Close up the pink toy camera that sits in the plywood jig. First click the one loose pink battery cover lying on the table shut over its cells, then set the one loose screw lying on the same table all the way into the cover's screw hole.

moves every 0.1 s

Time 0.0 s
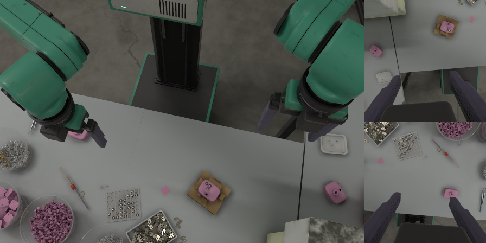C568 R448655302500600500403500523080e408606365 L548634298500600500403500523080e576591365

R499499501 L499499501
L500499501
L505501502
R500500502 L512504502499501501500
L519508503499502502500e511508507
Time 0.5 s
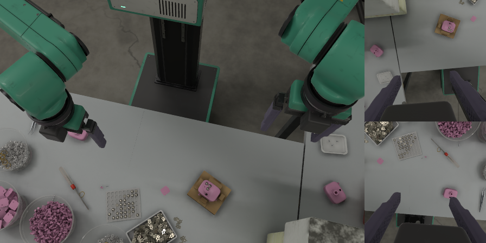C568 R448655302500600500403500523080e408606364 L550635298499600500403499524080e578593365

L525513504499503503500e513511510
L528519505498504504500e517516512
L528526506499506505500e519522512
L524534506499509507500e519528510
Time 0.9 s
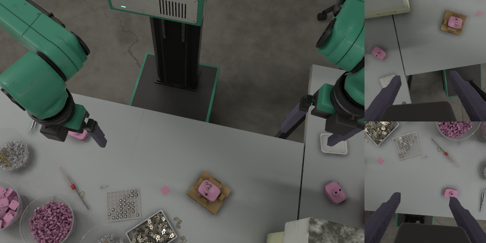C568 R448655302500600500403500523080e408606364 L562643299492600498405493530080e586600370

L516542506499513508500e518534509
L504548506499517509500e516539505
L489552505498521509500
L472553502497524510500e507545494
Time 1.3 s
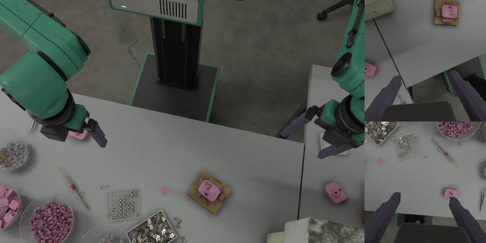C568 R448655302500600500403500523080e408606364 L566661300479598500415482549080e593617373

L459549497496523510500e501547488
L451542491496515509500e495547481
L447533484496505506500e489539477
L442522479496500504500e483530470
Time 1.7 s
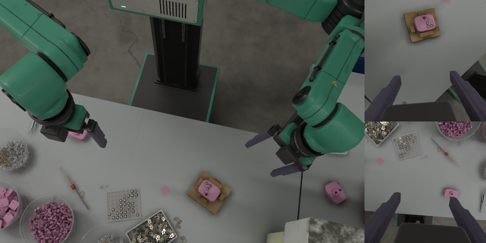C568 R448655302500600500403500523080e408606364 L544683297465594502435474572080e591636365

L439514478496499502500e479522468
L437507479495500500500e475516466
L436501482494501498500e473507466
L439496486492502497500e473502469
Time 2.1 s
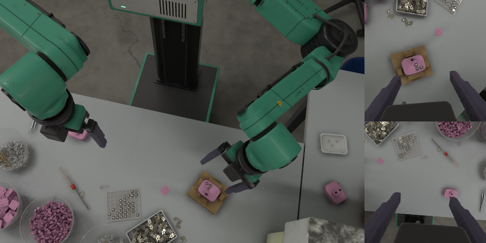C568 R448655302500600500403500523080e408606365 L517688288465594497437479575080e580643351

L445492488491502497500e474498473
L452490491491502497500e476494477
L459489494491503496500e477492480
L467490496492502497500e482491485
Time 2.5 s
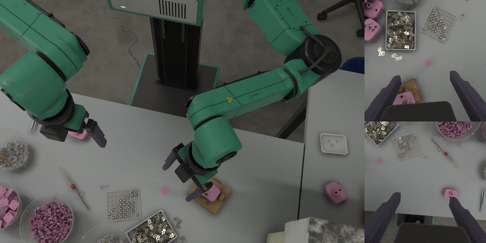C568 R448655302500600500403500523080e408605365 L495684284470594487440492580080e569641340

L476492497493502498500e486492489
L484494498495501498500e489494492
R500499501 L491496500497500499500
hold
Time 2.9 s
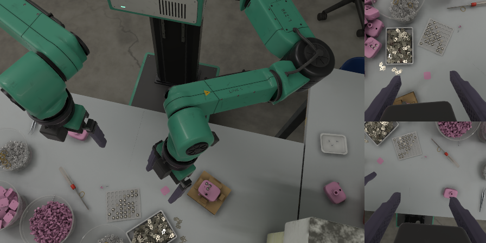C568 R448655302500600500403500523080e408606365 L487682283473594480442500581080e564639337

L500499501
hold
hold
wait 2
L500498502
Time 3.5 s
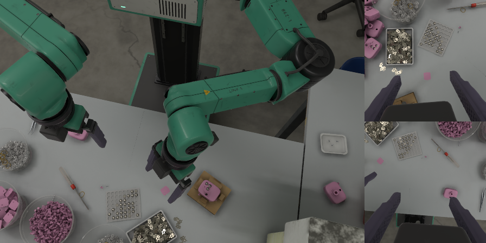C568 R448655302500600500403500523080e408606364 L487682283472594480442500581080e564639337

hold
hold
L500501501500500500460
L500511501500500500460
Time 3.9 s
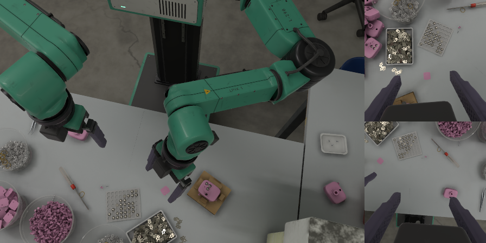C568 R448655302500600500403500523080e408606364 L487682283472594480442500581080e565639337

L500524501500500500460
L500537501500500500461
L500545502
L500540502499499500500
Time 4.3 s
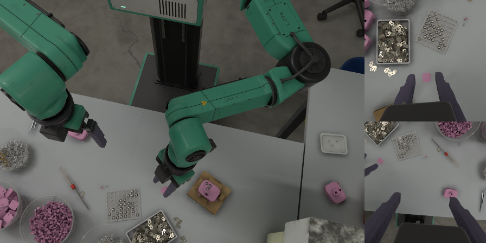C568 R448655302500600500403500523080e408606364 L487697283472594481442499581032e565644338

L500528502
L500514502
L500504501
hold
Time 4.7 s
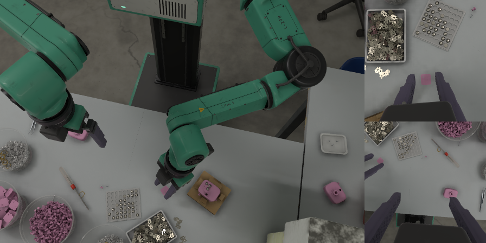C568 R448655302500600500403500523080e408606364 L487705284472594480441500581032e565647339

hold
L500506501
L500513501
L500515501
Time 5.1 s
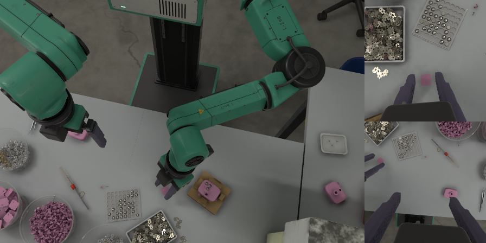C568 R448655302500600500403500523080e408606364 L487708284472594480441500581032e564649340

L500514501
L500510501
L500505501
hold
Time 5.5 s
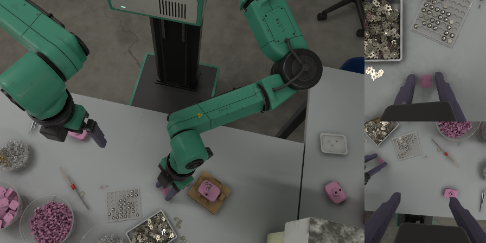C568 R448655302500600500403500523080e408606364 L488713284473594480441500581032e564650340

L499500501
L499500501500500500486
hold
L500500500
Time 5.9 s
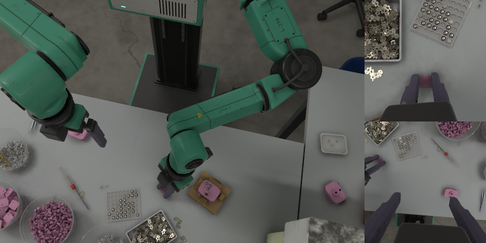C568 R448655302500600500403500523080e408606364 L487713284472594480441500581019e564650340

L500500500500500500497
hold
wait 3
R490498507 L500495501500508500500e501494498
R479497513 L501490502500516500500
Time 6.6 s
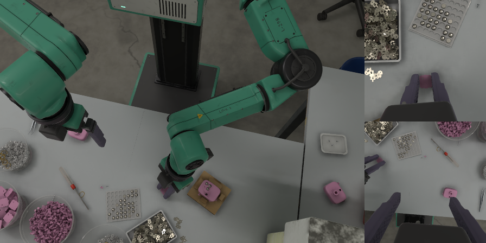C568 R447655303500600500403500523080e407606365 L487713284471594481445500583019e564649340

R466495520 L504485503500519500500
R457494525 L507483503500519500500
R454494527 L511483503500519500500
R454494527e471503531 L514484503500519500500
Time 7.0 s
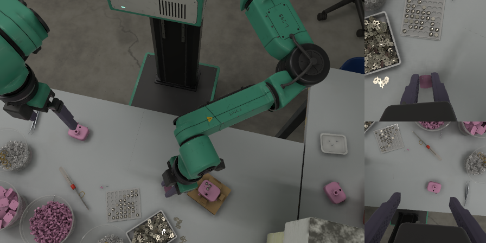C568 R432653311500600499403500524080e393607377 L490707284468594489467500595019e566646340

R456494526e476502530 L516487503500519500500
R459495524 L517489503500519500500
R467496520 L519490503500519500500
R477497514 L519491502500519500500
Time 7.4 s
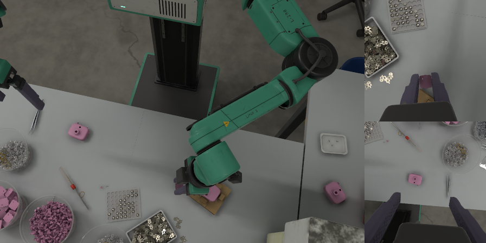C568 R413651323501600499403501524080e384609390 L498701285465594500499500600019e569643341

R488498508 L520492502500519500500
L520493503500519500500
L520494503500519499500
L520495503500519499500
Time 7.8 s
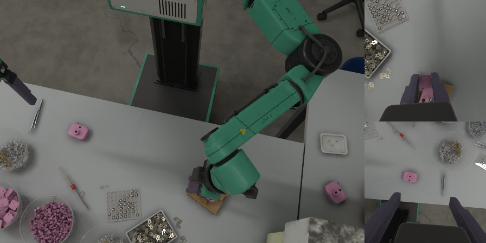C568 R410651324500600500403500523080e383610392 L507699286467594509528500596019e570641341

L519496503500519500500
L519497503500519500500
R500499501 L515499503500519500500
L510501502500517499500
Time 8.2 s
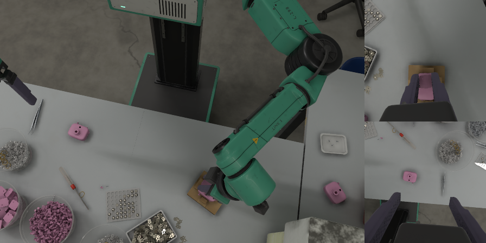C568 R410650324500600500403500523080e383610391 L514698286471594518554501584019e569640341

L505501502500511499500
hold
hold
hold
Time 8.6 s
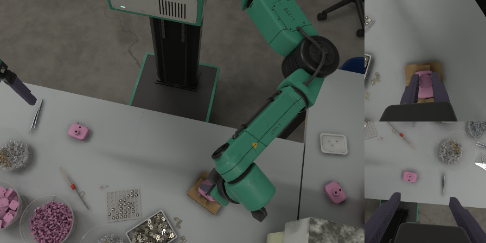C568 R410650324500600500403500523080e383610391 L516698287473594521562500578019e568641340

hold
R500499502
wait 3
L501506501500499501500
R500499501 L501513502500499502500
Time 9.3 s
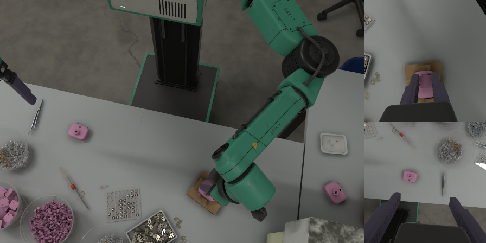C568 R410650325500600500403500523080e383610392 L516699287473594521561500579019e568641340

L500515502500499502500e501503502
L500514502499499502500e501502501
L500509501
L500505502
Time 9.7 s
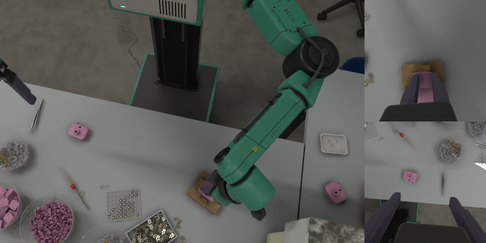C568 R410650325500600500403500523080e383610392 L516705287470593520560502580019e569642341

hold
L500500501
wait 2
L500499501500500500509
hold
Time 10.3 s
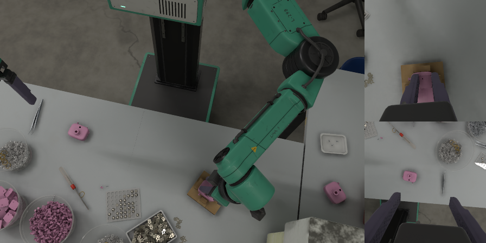C568 R410650325500600500403500523080e383610392 L516706287470593520560502580019e569642341

hold
hold
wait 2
L500497501
L500495501500500500472
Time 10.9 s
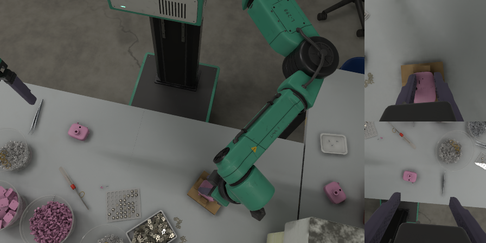C568 R410650325500600500403500523080e383610392 L516706287470593520560502580028e569642341

L500494501
L500495501
L500498501
L500501501
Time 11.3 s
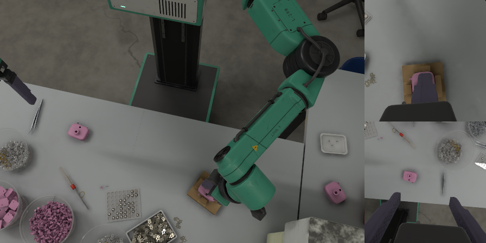C568 R410650325500600500403500523080e383610392 L516704287470593520560502580000e569642341

L500503501
L500504501
L500505501
L500504502
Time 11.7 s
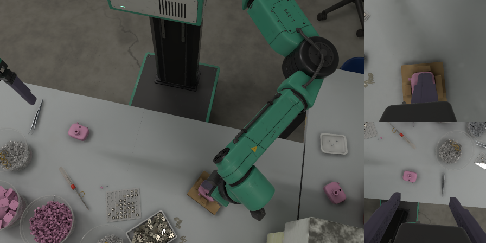C568 R410650325500600500403500523080e383610392 L515706287470593520560502580000e569643341

L500504502
hold
L500501502
L500496502
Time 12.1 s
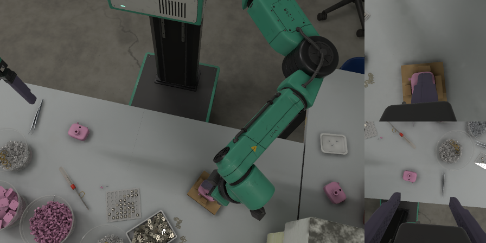C568 R410650325500600500403500523080e383610392 L515706287470593520560503580000e569643341

L500488501
L500481501
L500486502
L500494502
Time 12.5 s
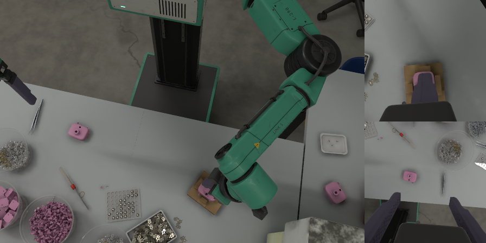C568 R410650325500600500403500523080e383610392 L515701287470593520560502580000e570641341

hold
hold
L500508500500500499500
L499514501501500497500
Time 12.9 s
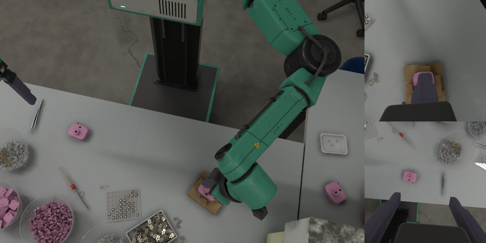C568 R410650325500600500403500523080e383610392 L515701287470593520560502580000e569642341

L499512501
L500507501
L501504501
hold
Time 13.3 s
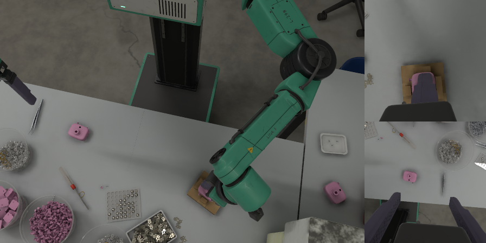C568 R410650325500600500403500523080e383610392 L515706287472594521560500580000e568643340

L501501502
hold
L501501503
hold
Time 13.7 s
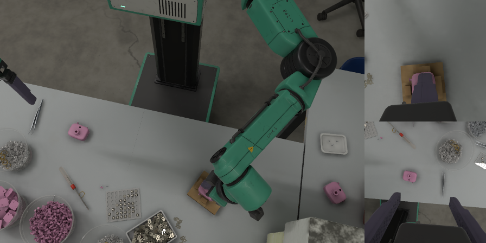C568 R410650325500600500403500523080e383610392 L515706287472594521560500580000e568643340

L501502502
L501503502
L501504502
L501505502
L501501502
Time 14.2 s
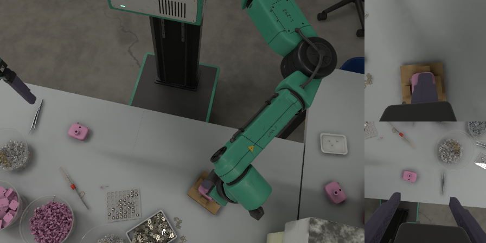C568 R410650325500600500403500523080e383610392 L515706287472594520560501580000e568643340

L501496502
L500488501
L499481500
L499486501
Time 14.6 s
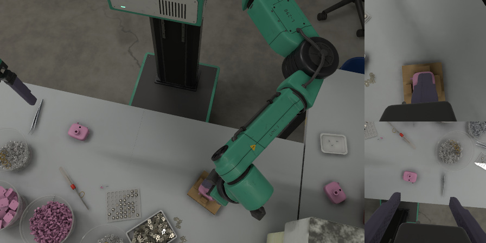C568 R410650324500600500403500523080e383610392 L516703287472594521560500580000e569642340

hold
L500499501
hold
R501501500499500500460 L501498501499499500500
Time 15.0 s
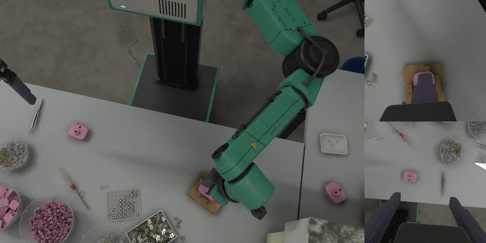C568 R410650325500600500403500523080e383610392 L515701287472594521560500580000e569641340

R507507495497498500460 L503490502499495498500
R514514489494495500460 L508480504499490497500
R523524481493494500460 L517471509499487496500e518485511
R529531475492494501460 L526466514499487496500
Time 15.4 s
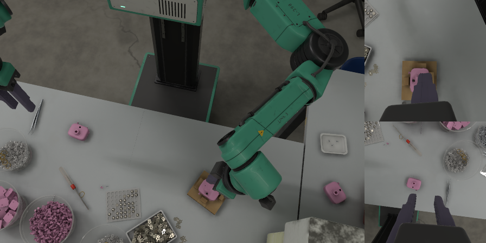C568 R415657319500600494402501518028e383612389 L519693289474595516549499587000e574638344

R532534472492494501500 L532466517499488497500
R532535472492495500500e511507478 L535468519499488497500
R531536473492495500500e512507479 L536471520500487496500
R530536473491494500500 L536472520500487496500
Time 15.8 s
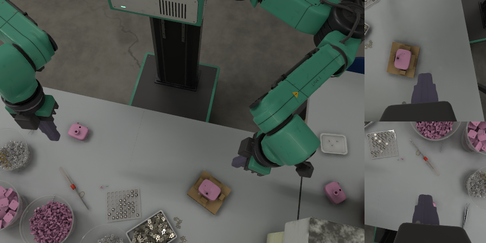C568 R429672307499599483400501510000e388615379 L534679296477597508532500595000e586632355

R529537473491494499500 L535474520500488497500
R529538474492494499500 L534477519499488496500
R528539475491494500500 L528482516500487496500
R527540476491494500500 L520487512500488497500
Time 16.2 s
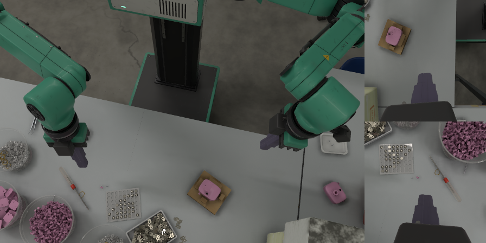C568 R441689295501596473400501500000e394622370 L548670303481598502513500599000e592628367

R524540478491495500500 L510493506500493498500
R521538481491495500500e515520486
R514532487491494500500e510515492
R507524492492494500500 L499499502
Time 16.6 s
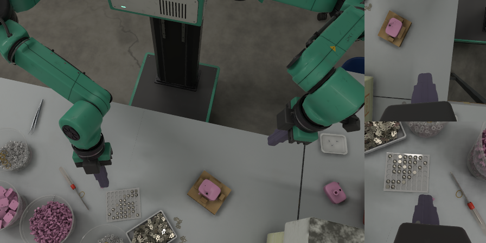C568 R450706286503592462400500492000e401630364 L551668304482598501506500600000e593627369

R502512497
R500503500
hold
R499500501499500500500
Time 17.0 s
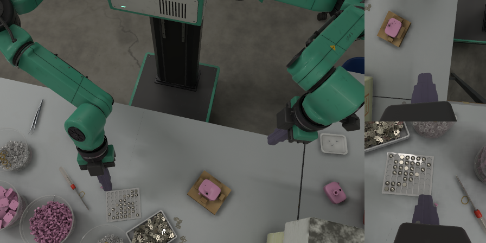C568 R451709285504591459401500489000e401632364 L551668305482598501506500600000e593627370

R499499501
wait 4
R499499501
hold
hold
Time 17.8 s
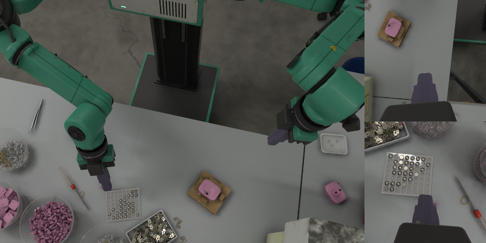C568 R451709285504591458401500489000e401632364 L551668305482598501507500600000e593627370

hold
R498505500500498499500
R497510499500496499500
R498510499
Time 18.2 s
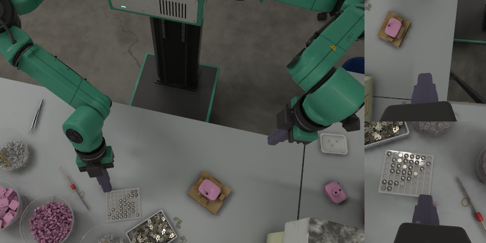C568 R450712285506591458401500486000e401633364 L551668305482598501507500600000e593627370

R499506500
R499503503
R499500505
R498499508
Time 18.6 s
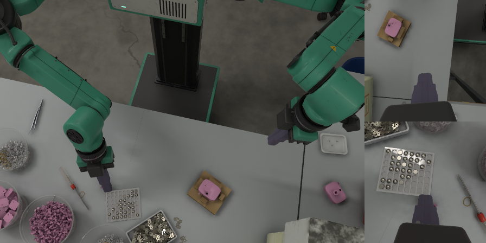C568 R450713286506591458401500486000e400634364 L551668305482598501507500600000e593627370

R498500509500499500500
R498500509
R498500509500500500500
R498500508
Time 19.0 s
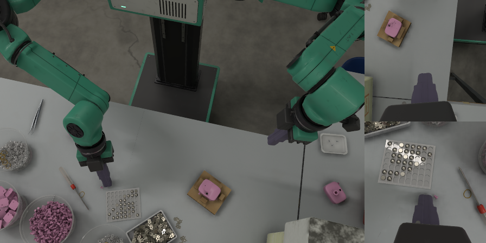C568 R450713289507591458401500485000e398634366 L551668305482598501507500600000e593627370

R498499507
R498500507
R499500505
R499500503
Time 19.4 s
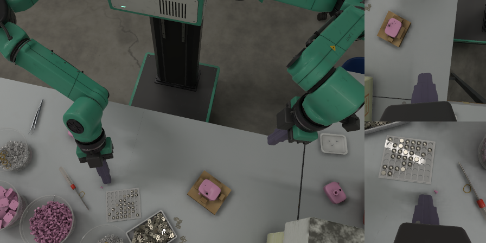C568 R449713291507590458401500485000e397634367 L551668305482598501507500600000e593627370

R499499502
R500498501
R500496499500500500513
R500491498
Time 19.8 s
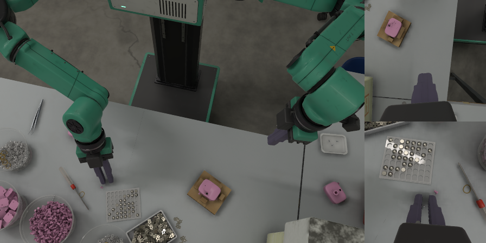C568 R449712291507591458401500485013e397634367 L551668305482598501507500600000e593627370

R500487499
R499490501
R499496501
hold
hold
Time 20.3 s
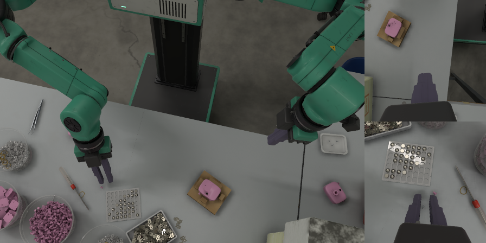C568 R449709291507591458401500485013e396633368 L551668305482598501507500600000e593627370

hold
hold
R499495502508500501500
R498492503516500503500
R499496503519500504500
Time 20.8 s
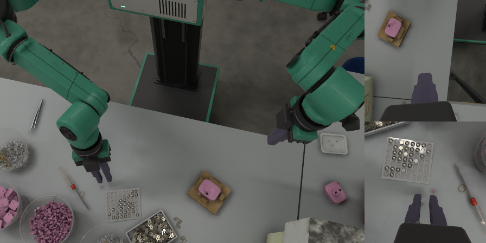C568 R449708291505595469401500485013e400630365 L551668305482598501507500600000e593627370

R499503502519500504500
R499507503519500503500
R499508505518496503500
R500505505510478503500e523503490
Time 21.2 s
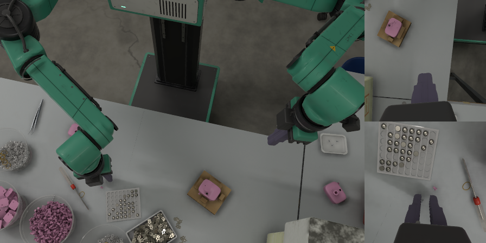C568 R449711292501600499402500478013e413632357 L551668305482598501507500600000e593627370

R500501503503459501500
R499499501500449500500
R499500501499447500500
R499500501499447500500
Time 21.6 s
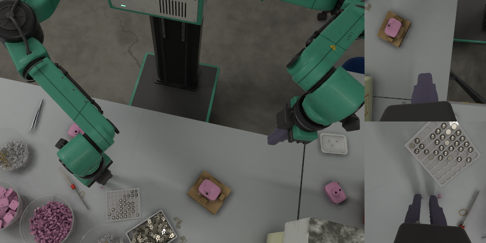C568 R449711292501600500444500417013e415633356 L551668305482598501506500600000e593626370

R499499501499447500500e501500498
R499499501500447500500
R499498501500447501500
R500498501499448500500e501498500
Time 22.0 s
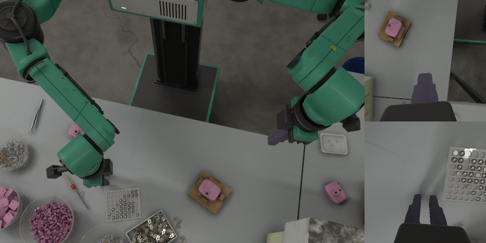C568 R449711292500600500520500402013e414633356 L551668305482598501507500600000e593628369

R500500502499448500500
R499499501500447500500
R499500501500447500500
R499500501500447500500
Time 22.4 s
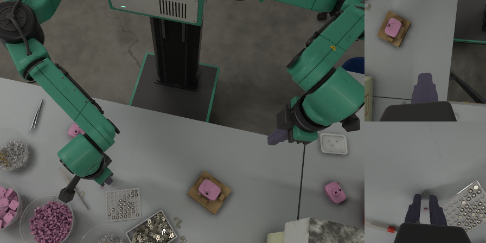C568 R449711292500600500584500446013e414633356 L551668305482598501507500600000e593627370

R499499501500451500500e501500500
R500499501499469500500
hold
R499499501
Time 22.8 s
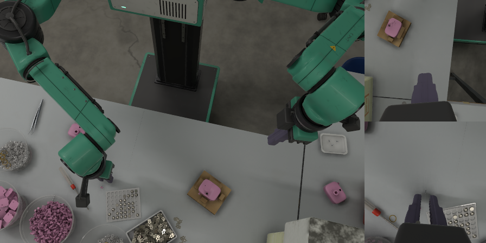C568 R449711292500600500598500480013e414633357 L551668305482598501507500600000e593628369

hold
hold
R500503502501498500500
R500507502501496500500
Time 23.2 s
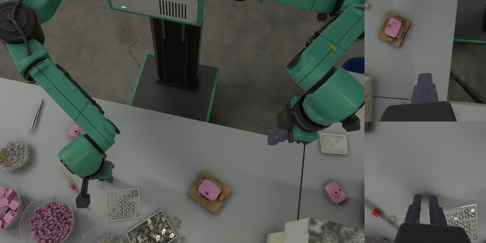C568 R449712292500600501598500482013e414634356 L551668305482598501507500600000e593628369

R500507501
R499505501
hold
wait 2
R499500501500500500493
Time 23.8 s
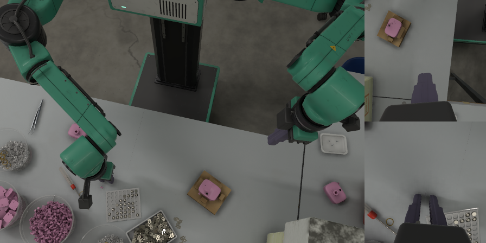C568 R449714292500600500599500483013e415635356 L551668305482598501507500600000e593628369

hold
hold
hold
R499500501500500500497
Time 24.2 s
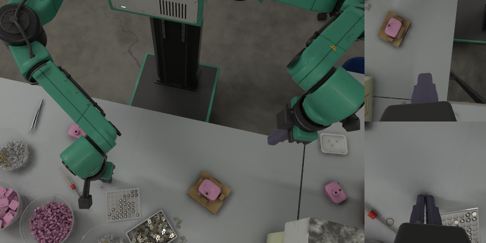C568 R449714292500600500599500483003e415635356 L551668305482598501507500600000e593628369

hold
hold
R502492499492497499500
R507483497485493498500
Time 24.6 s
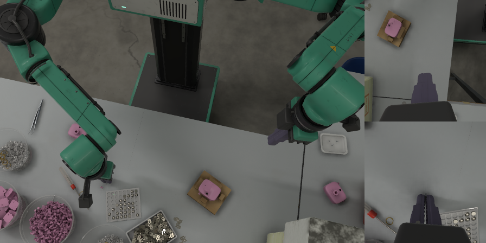C568 R449714292500600499599500484002e413634357 L551668305482598501507500600000e593628369

R518477496483491498500
R530476496483492498500e493487502
R539480495483492498500
R542485494483491497500
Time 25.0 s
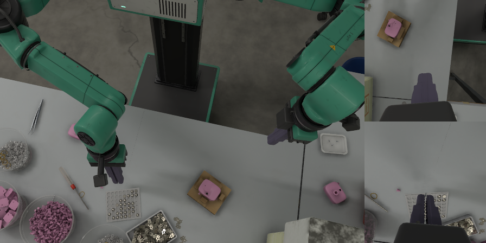C568 R461704289504596471600495499002e408629359 L551668305482598501507500600000e593627370

R543490494483491497500
R543492495483491497500
R544494496482492498500 L499499501
R544496496482492498500
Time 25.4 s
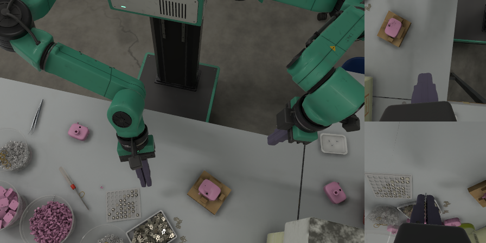C568 R480700286512585449599494513002e413632357 L551668305482598501507500600000e593627369

R544498496482491497500
R543499495482491497500
R541500495482492498500
R538502496482492498500
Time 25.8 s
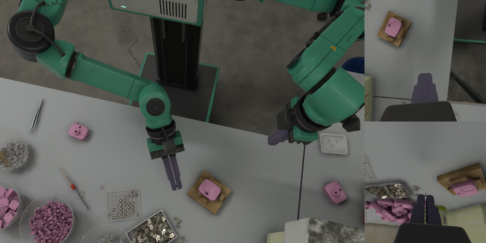C568 R499700283521569431596497527002e421639355 L551668305482598501507500600000e593627369

R529503497482491497500
R519504498484492497500
R509503500490495499500
R502501500
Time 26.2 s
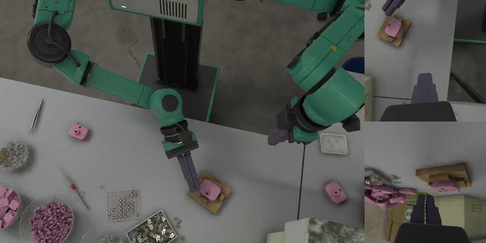C568 R509702282531552420593502537002e425648356 L551668305482598501507500600000e593627369

hold
hold
R506500504500500499500
R513501507500501498500
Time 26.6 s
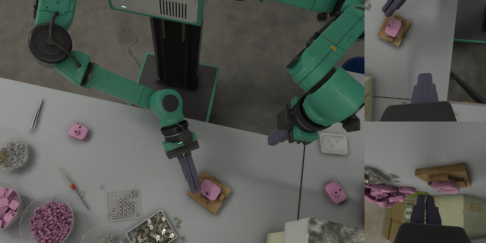C568 R510702283531552420593501537002e426648356 L551668305482598501507500600000e593627369

R515501507
R512502506
R508502505
R503501503
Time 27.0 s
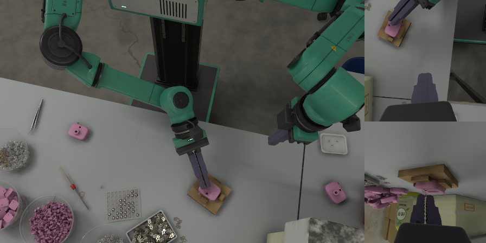C568 R516703285531552420593500536002e431650356 L551668305482598501507500600000e593627369

R500500501
hold
hold
R499500502500499501500
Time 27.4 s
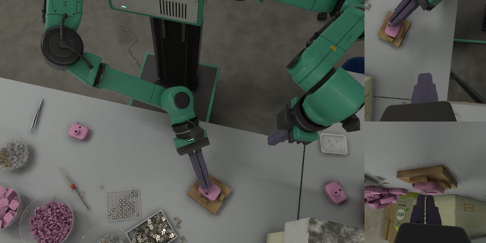C568 R516703285531552420593501537002e431651356 L551668305482598501507500600000e593627369

R499501502499499502500
hold
R499500501
R499500501
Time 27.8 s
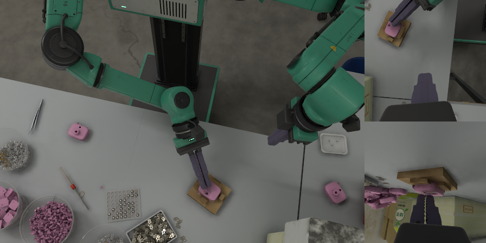C568 R516704285531551420593502537002e431651356 L551668305482598501507500600000e593627369

R500500501
R500500501
R500500501499500500500
R499499501493500497500
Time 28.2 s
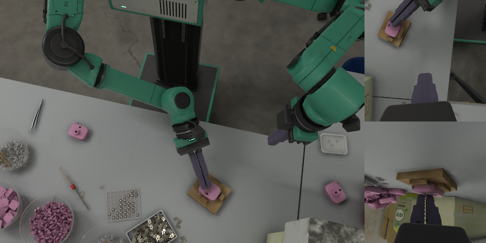C568 R516704285531551420593503537002e432651356 L551668305482598501507500600000e593627369

R498499501486500494500
R498499502483500493500
R499499503484500493500
R499499503489499496500
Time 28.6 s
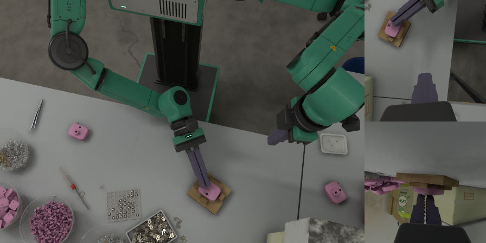C568 R516704286534528410593503537002e431659359 L551668305482598501507500600000e593627369

hold
hold
hold
R499499501499500499500
hold
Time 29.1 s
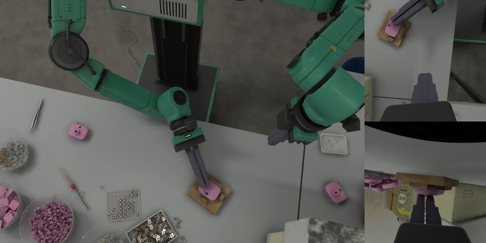C568 R516704286535525410593503537002e431660360 L551668305482598501507500600000e593627369

R499499502499500499500
R499499502499500500511
hold
R500499501500500500500
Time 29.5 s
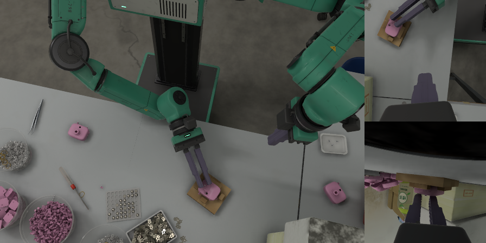C568 R516704286535524410593503537013e431660360 L551668305482598501507500600000e593627369

hold
hold
R499495501
R499490502500500500527
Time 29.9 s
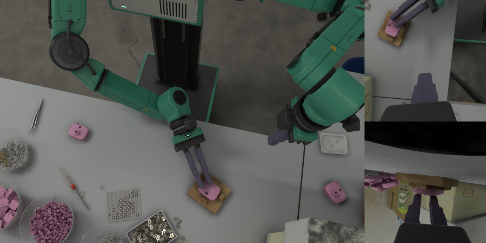C568 R516704286535524410593503537013e431660360 L551668305482598501507500600000e593627369

R497482506
R495475512e488488495
R491470520e483486496
R489470525e481489499
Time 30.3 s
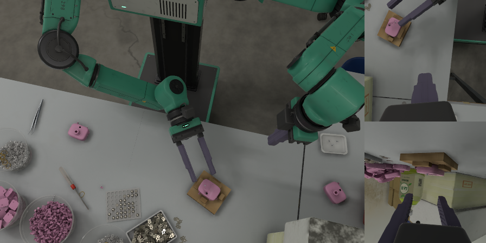C568 R514694291535525410593503537040e425655359 L551668305482598501507500600000e593628369

R492480517e488494500
R497493506e497498500
R500499501
hold
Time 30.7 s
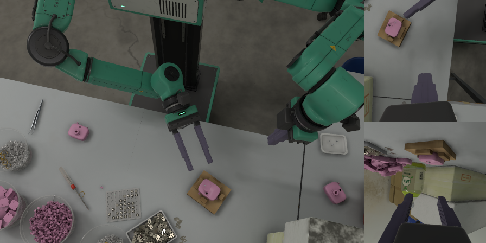C568 R512689295535525410593503537040e422653359 L551668305482598501507500600000e593627369

hold
hold
R505512491500500499460
R510525481500500498500
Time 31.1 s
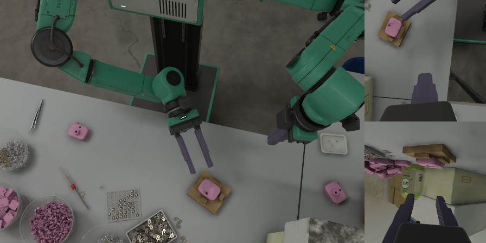C568 R514693292535524410593502537020e424655359 L551668305482598501507500600000e593627369

R511530479501500498500
R508528483
R504518491500500499500
R501508498
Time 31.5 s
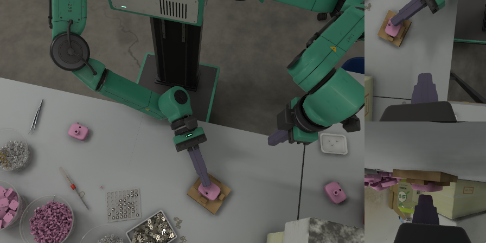C568 R517703285535524410593500537000e432660360 L551668304482598501507500600000e593627369

R499503501
R499502501
R499501501
hold
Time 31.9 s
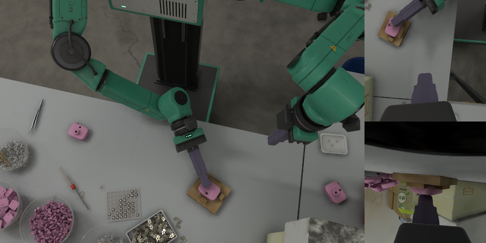C568 R517704286536524410593500537000e432660360 L551668305482598501507500600000e593627369

R499500502
hold
R499497501
R499493501501500500540
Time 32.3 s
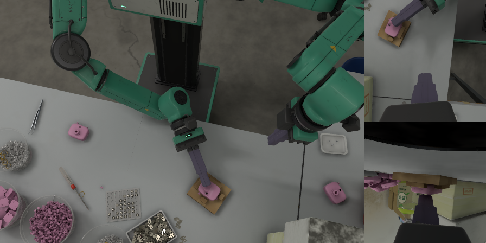C568 R517704286536524410593500537000e432660360 L551668305482598501507500600000e593627369

R498483503
R498474505
R498468506e491484493
R497467506
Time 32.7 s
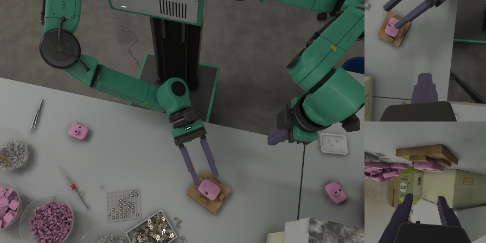C568 R516692288536525410593500537040e428656358 L551668305482598501507500600000e593627369

R498479504
R499492502
hold
R500499501
R499497502499500500540 L499499501500500500540
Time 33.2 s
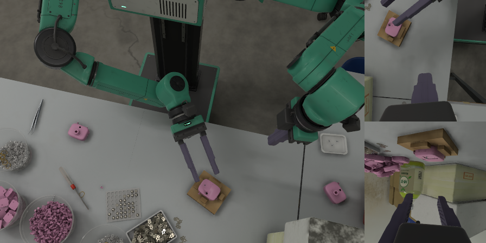C568 R516689288536525410593500537040e426653358 L551668305482598501507500600000e593627369

R496487511 L499499501500500500540
R492475519 L499499502500500500540
R490470521 L499499502500500499540
R491473520 L499498502500500499540
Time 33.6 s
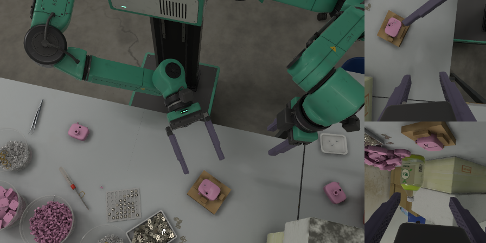C568 R514682293536524410593500537080e421650358 L551668305482598501507500600046e593627369

R494484512 L500499501500500500533
R498494504
hold
L499499501
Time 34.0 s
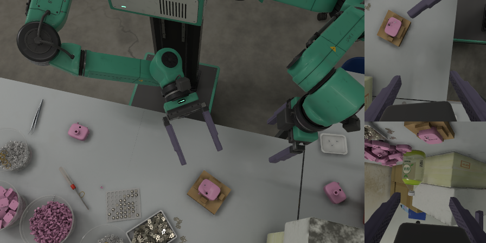C568 R512677297536524410593500537080e419649358 L551668305482598502507500600080e593627369

hold
hold
hold
R499499501 L498498501
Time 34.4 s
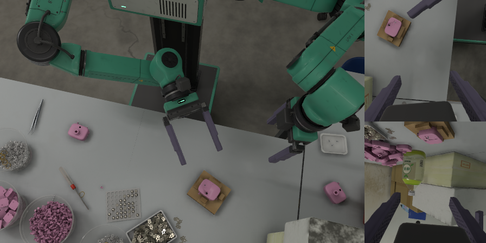C568 R512677297536524410593500537080e419649358 L551668305482598502507500600080e593627369

hold
hold
hold
hold
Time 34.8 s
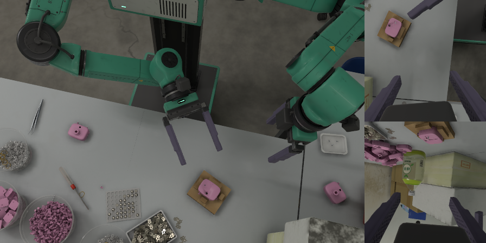C568 R512677297536524410593500537080e419649358 L551668305482598501507500600080e593627369

hold
hold
hold
hold
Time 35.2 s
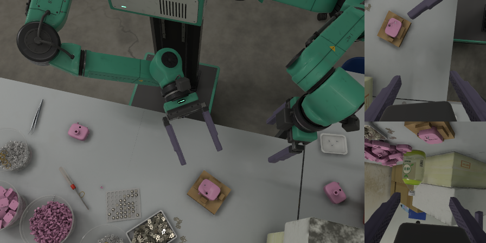C568 R512677297536524410593500537080e419649358 L551668305482598502507500600080e593627369

done
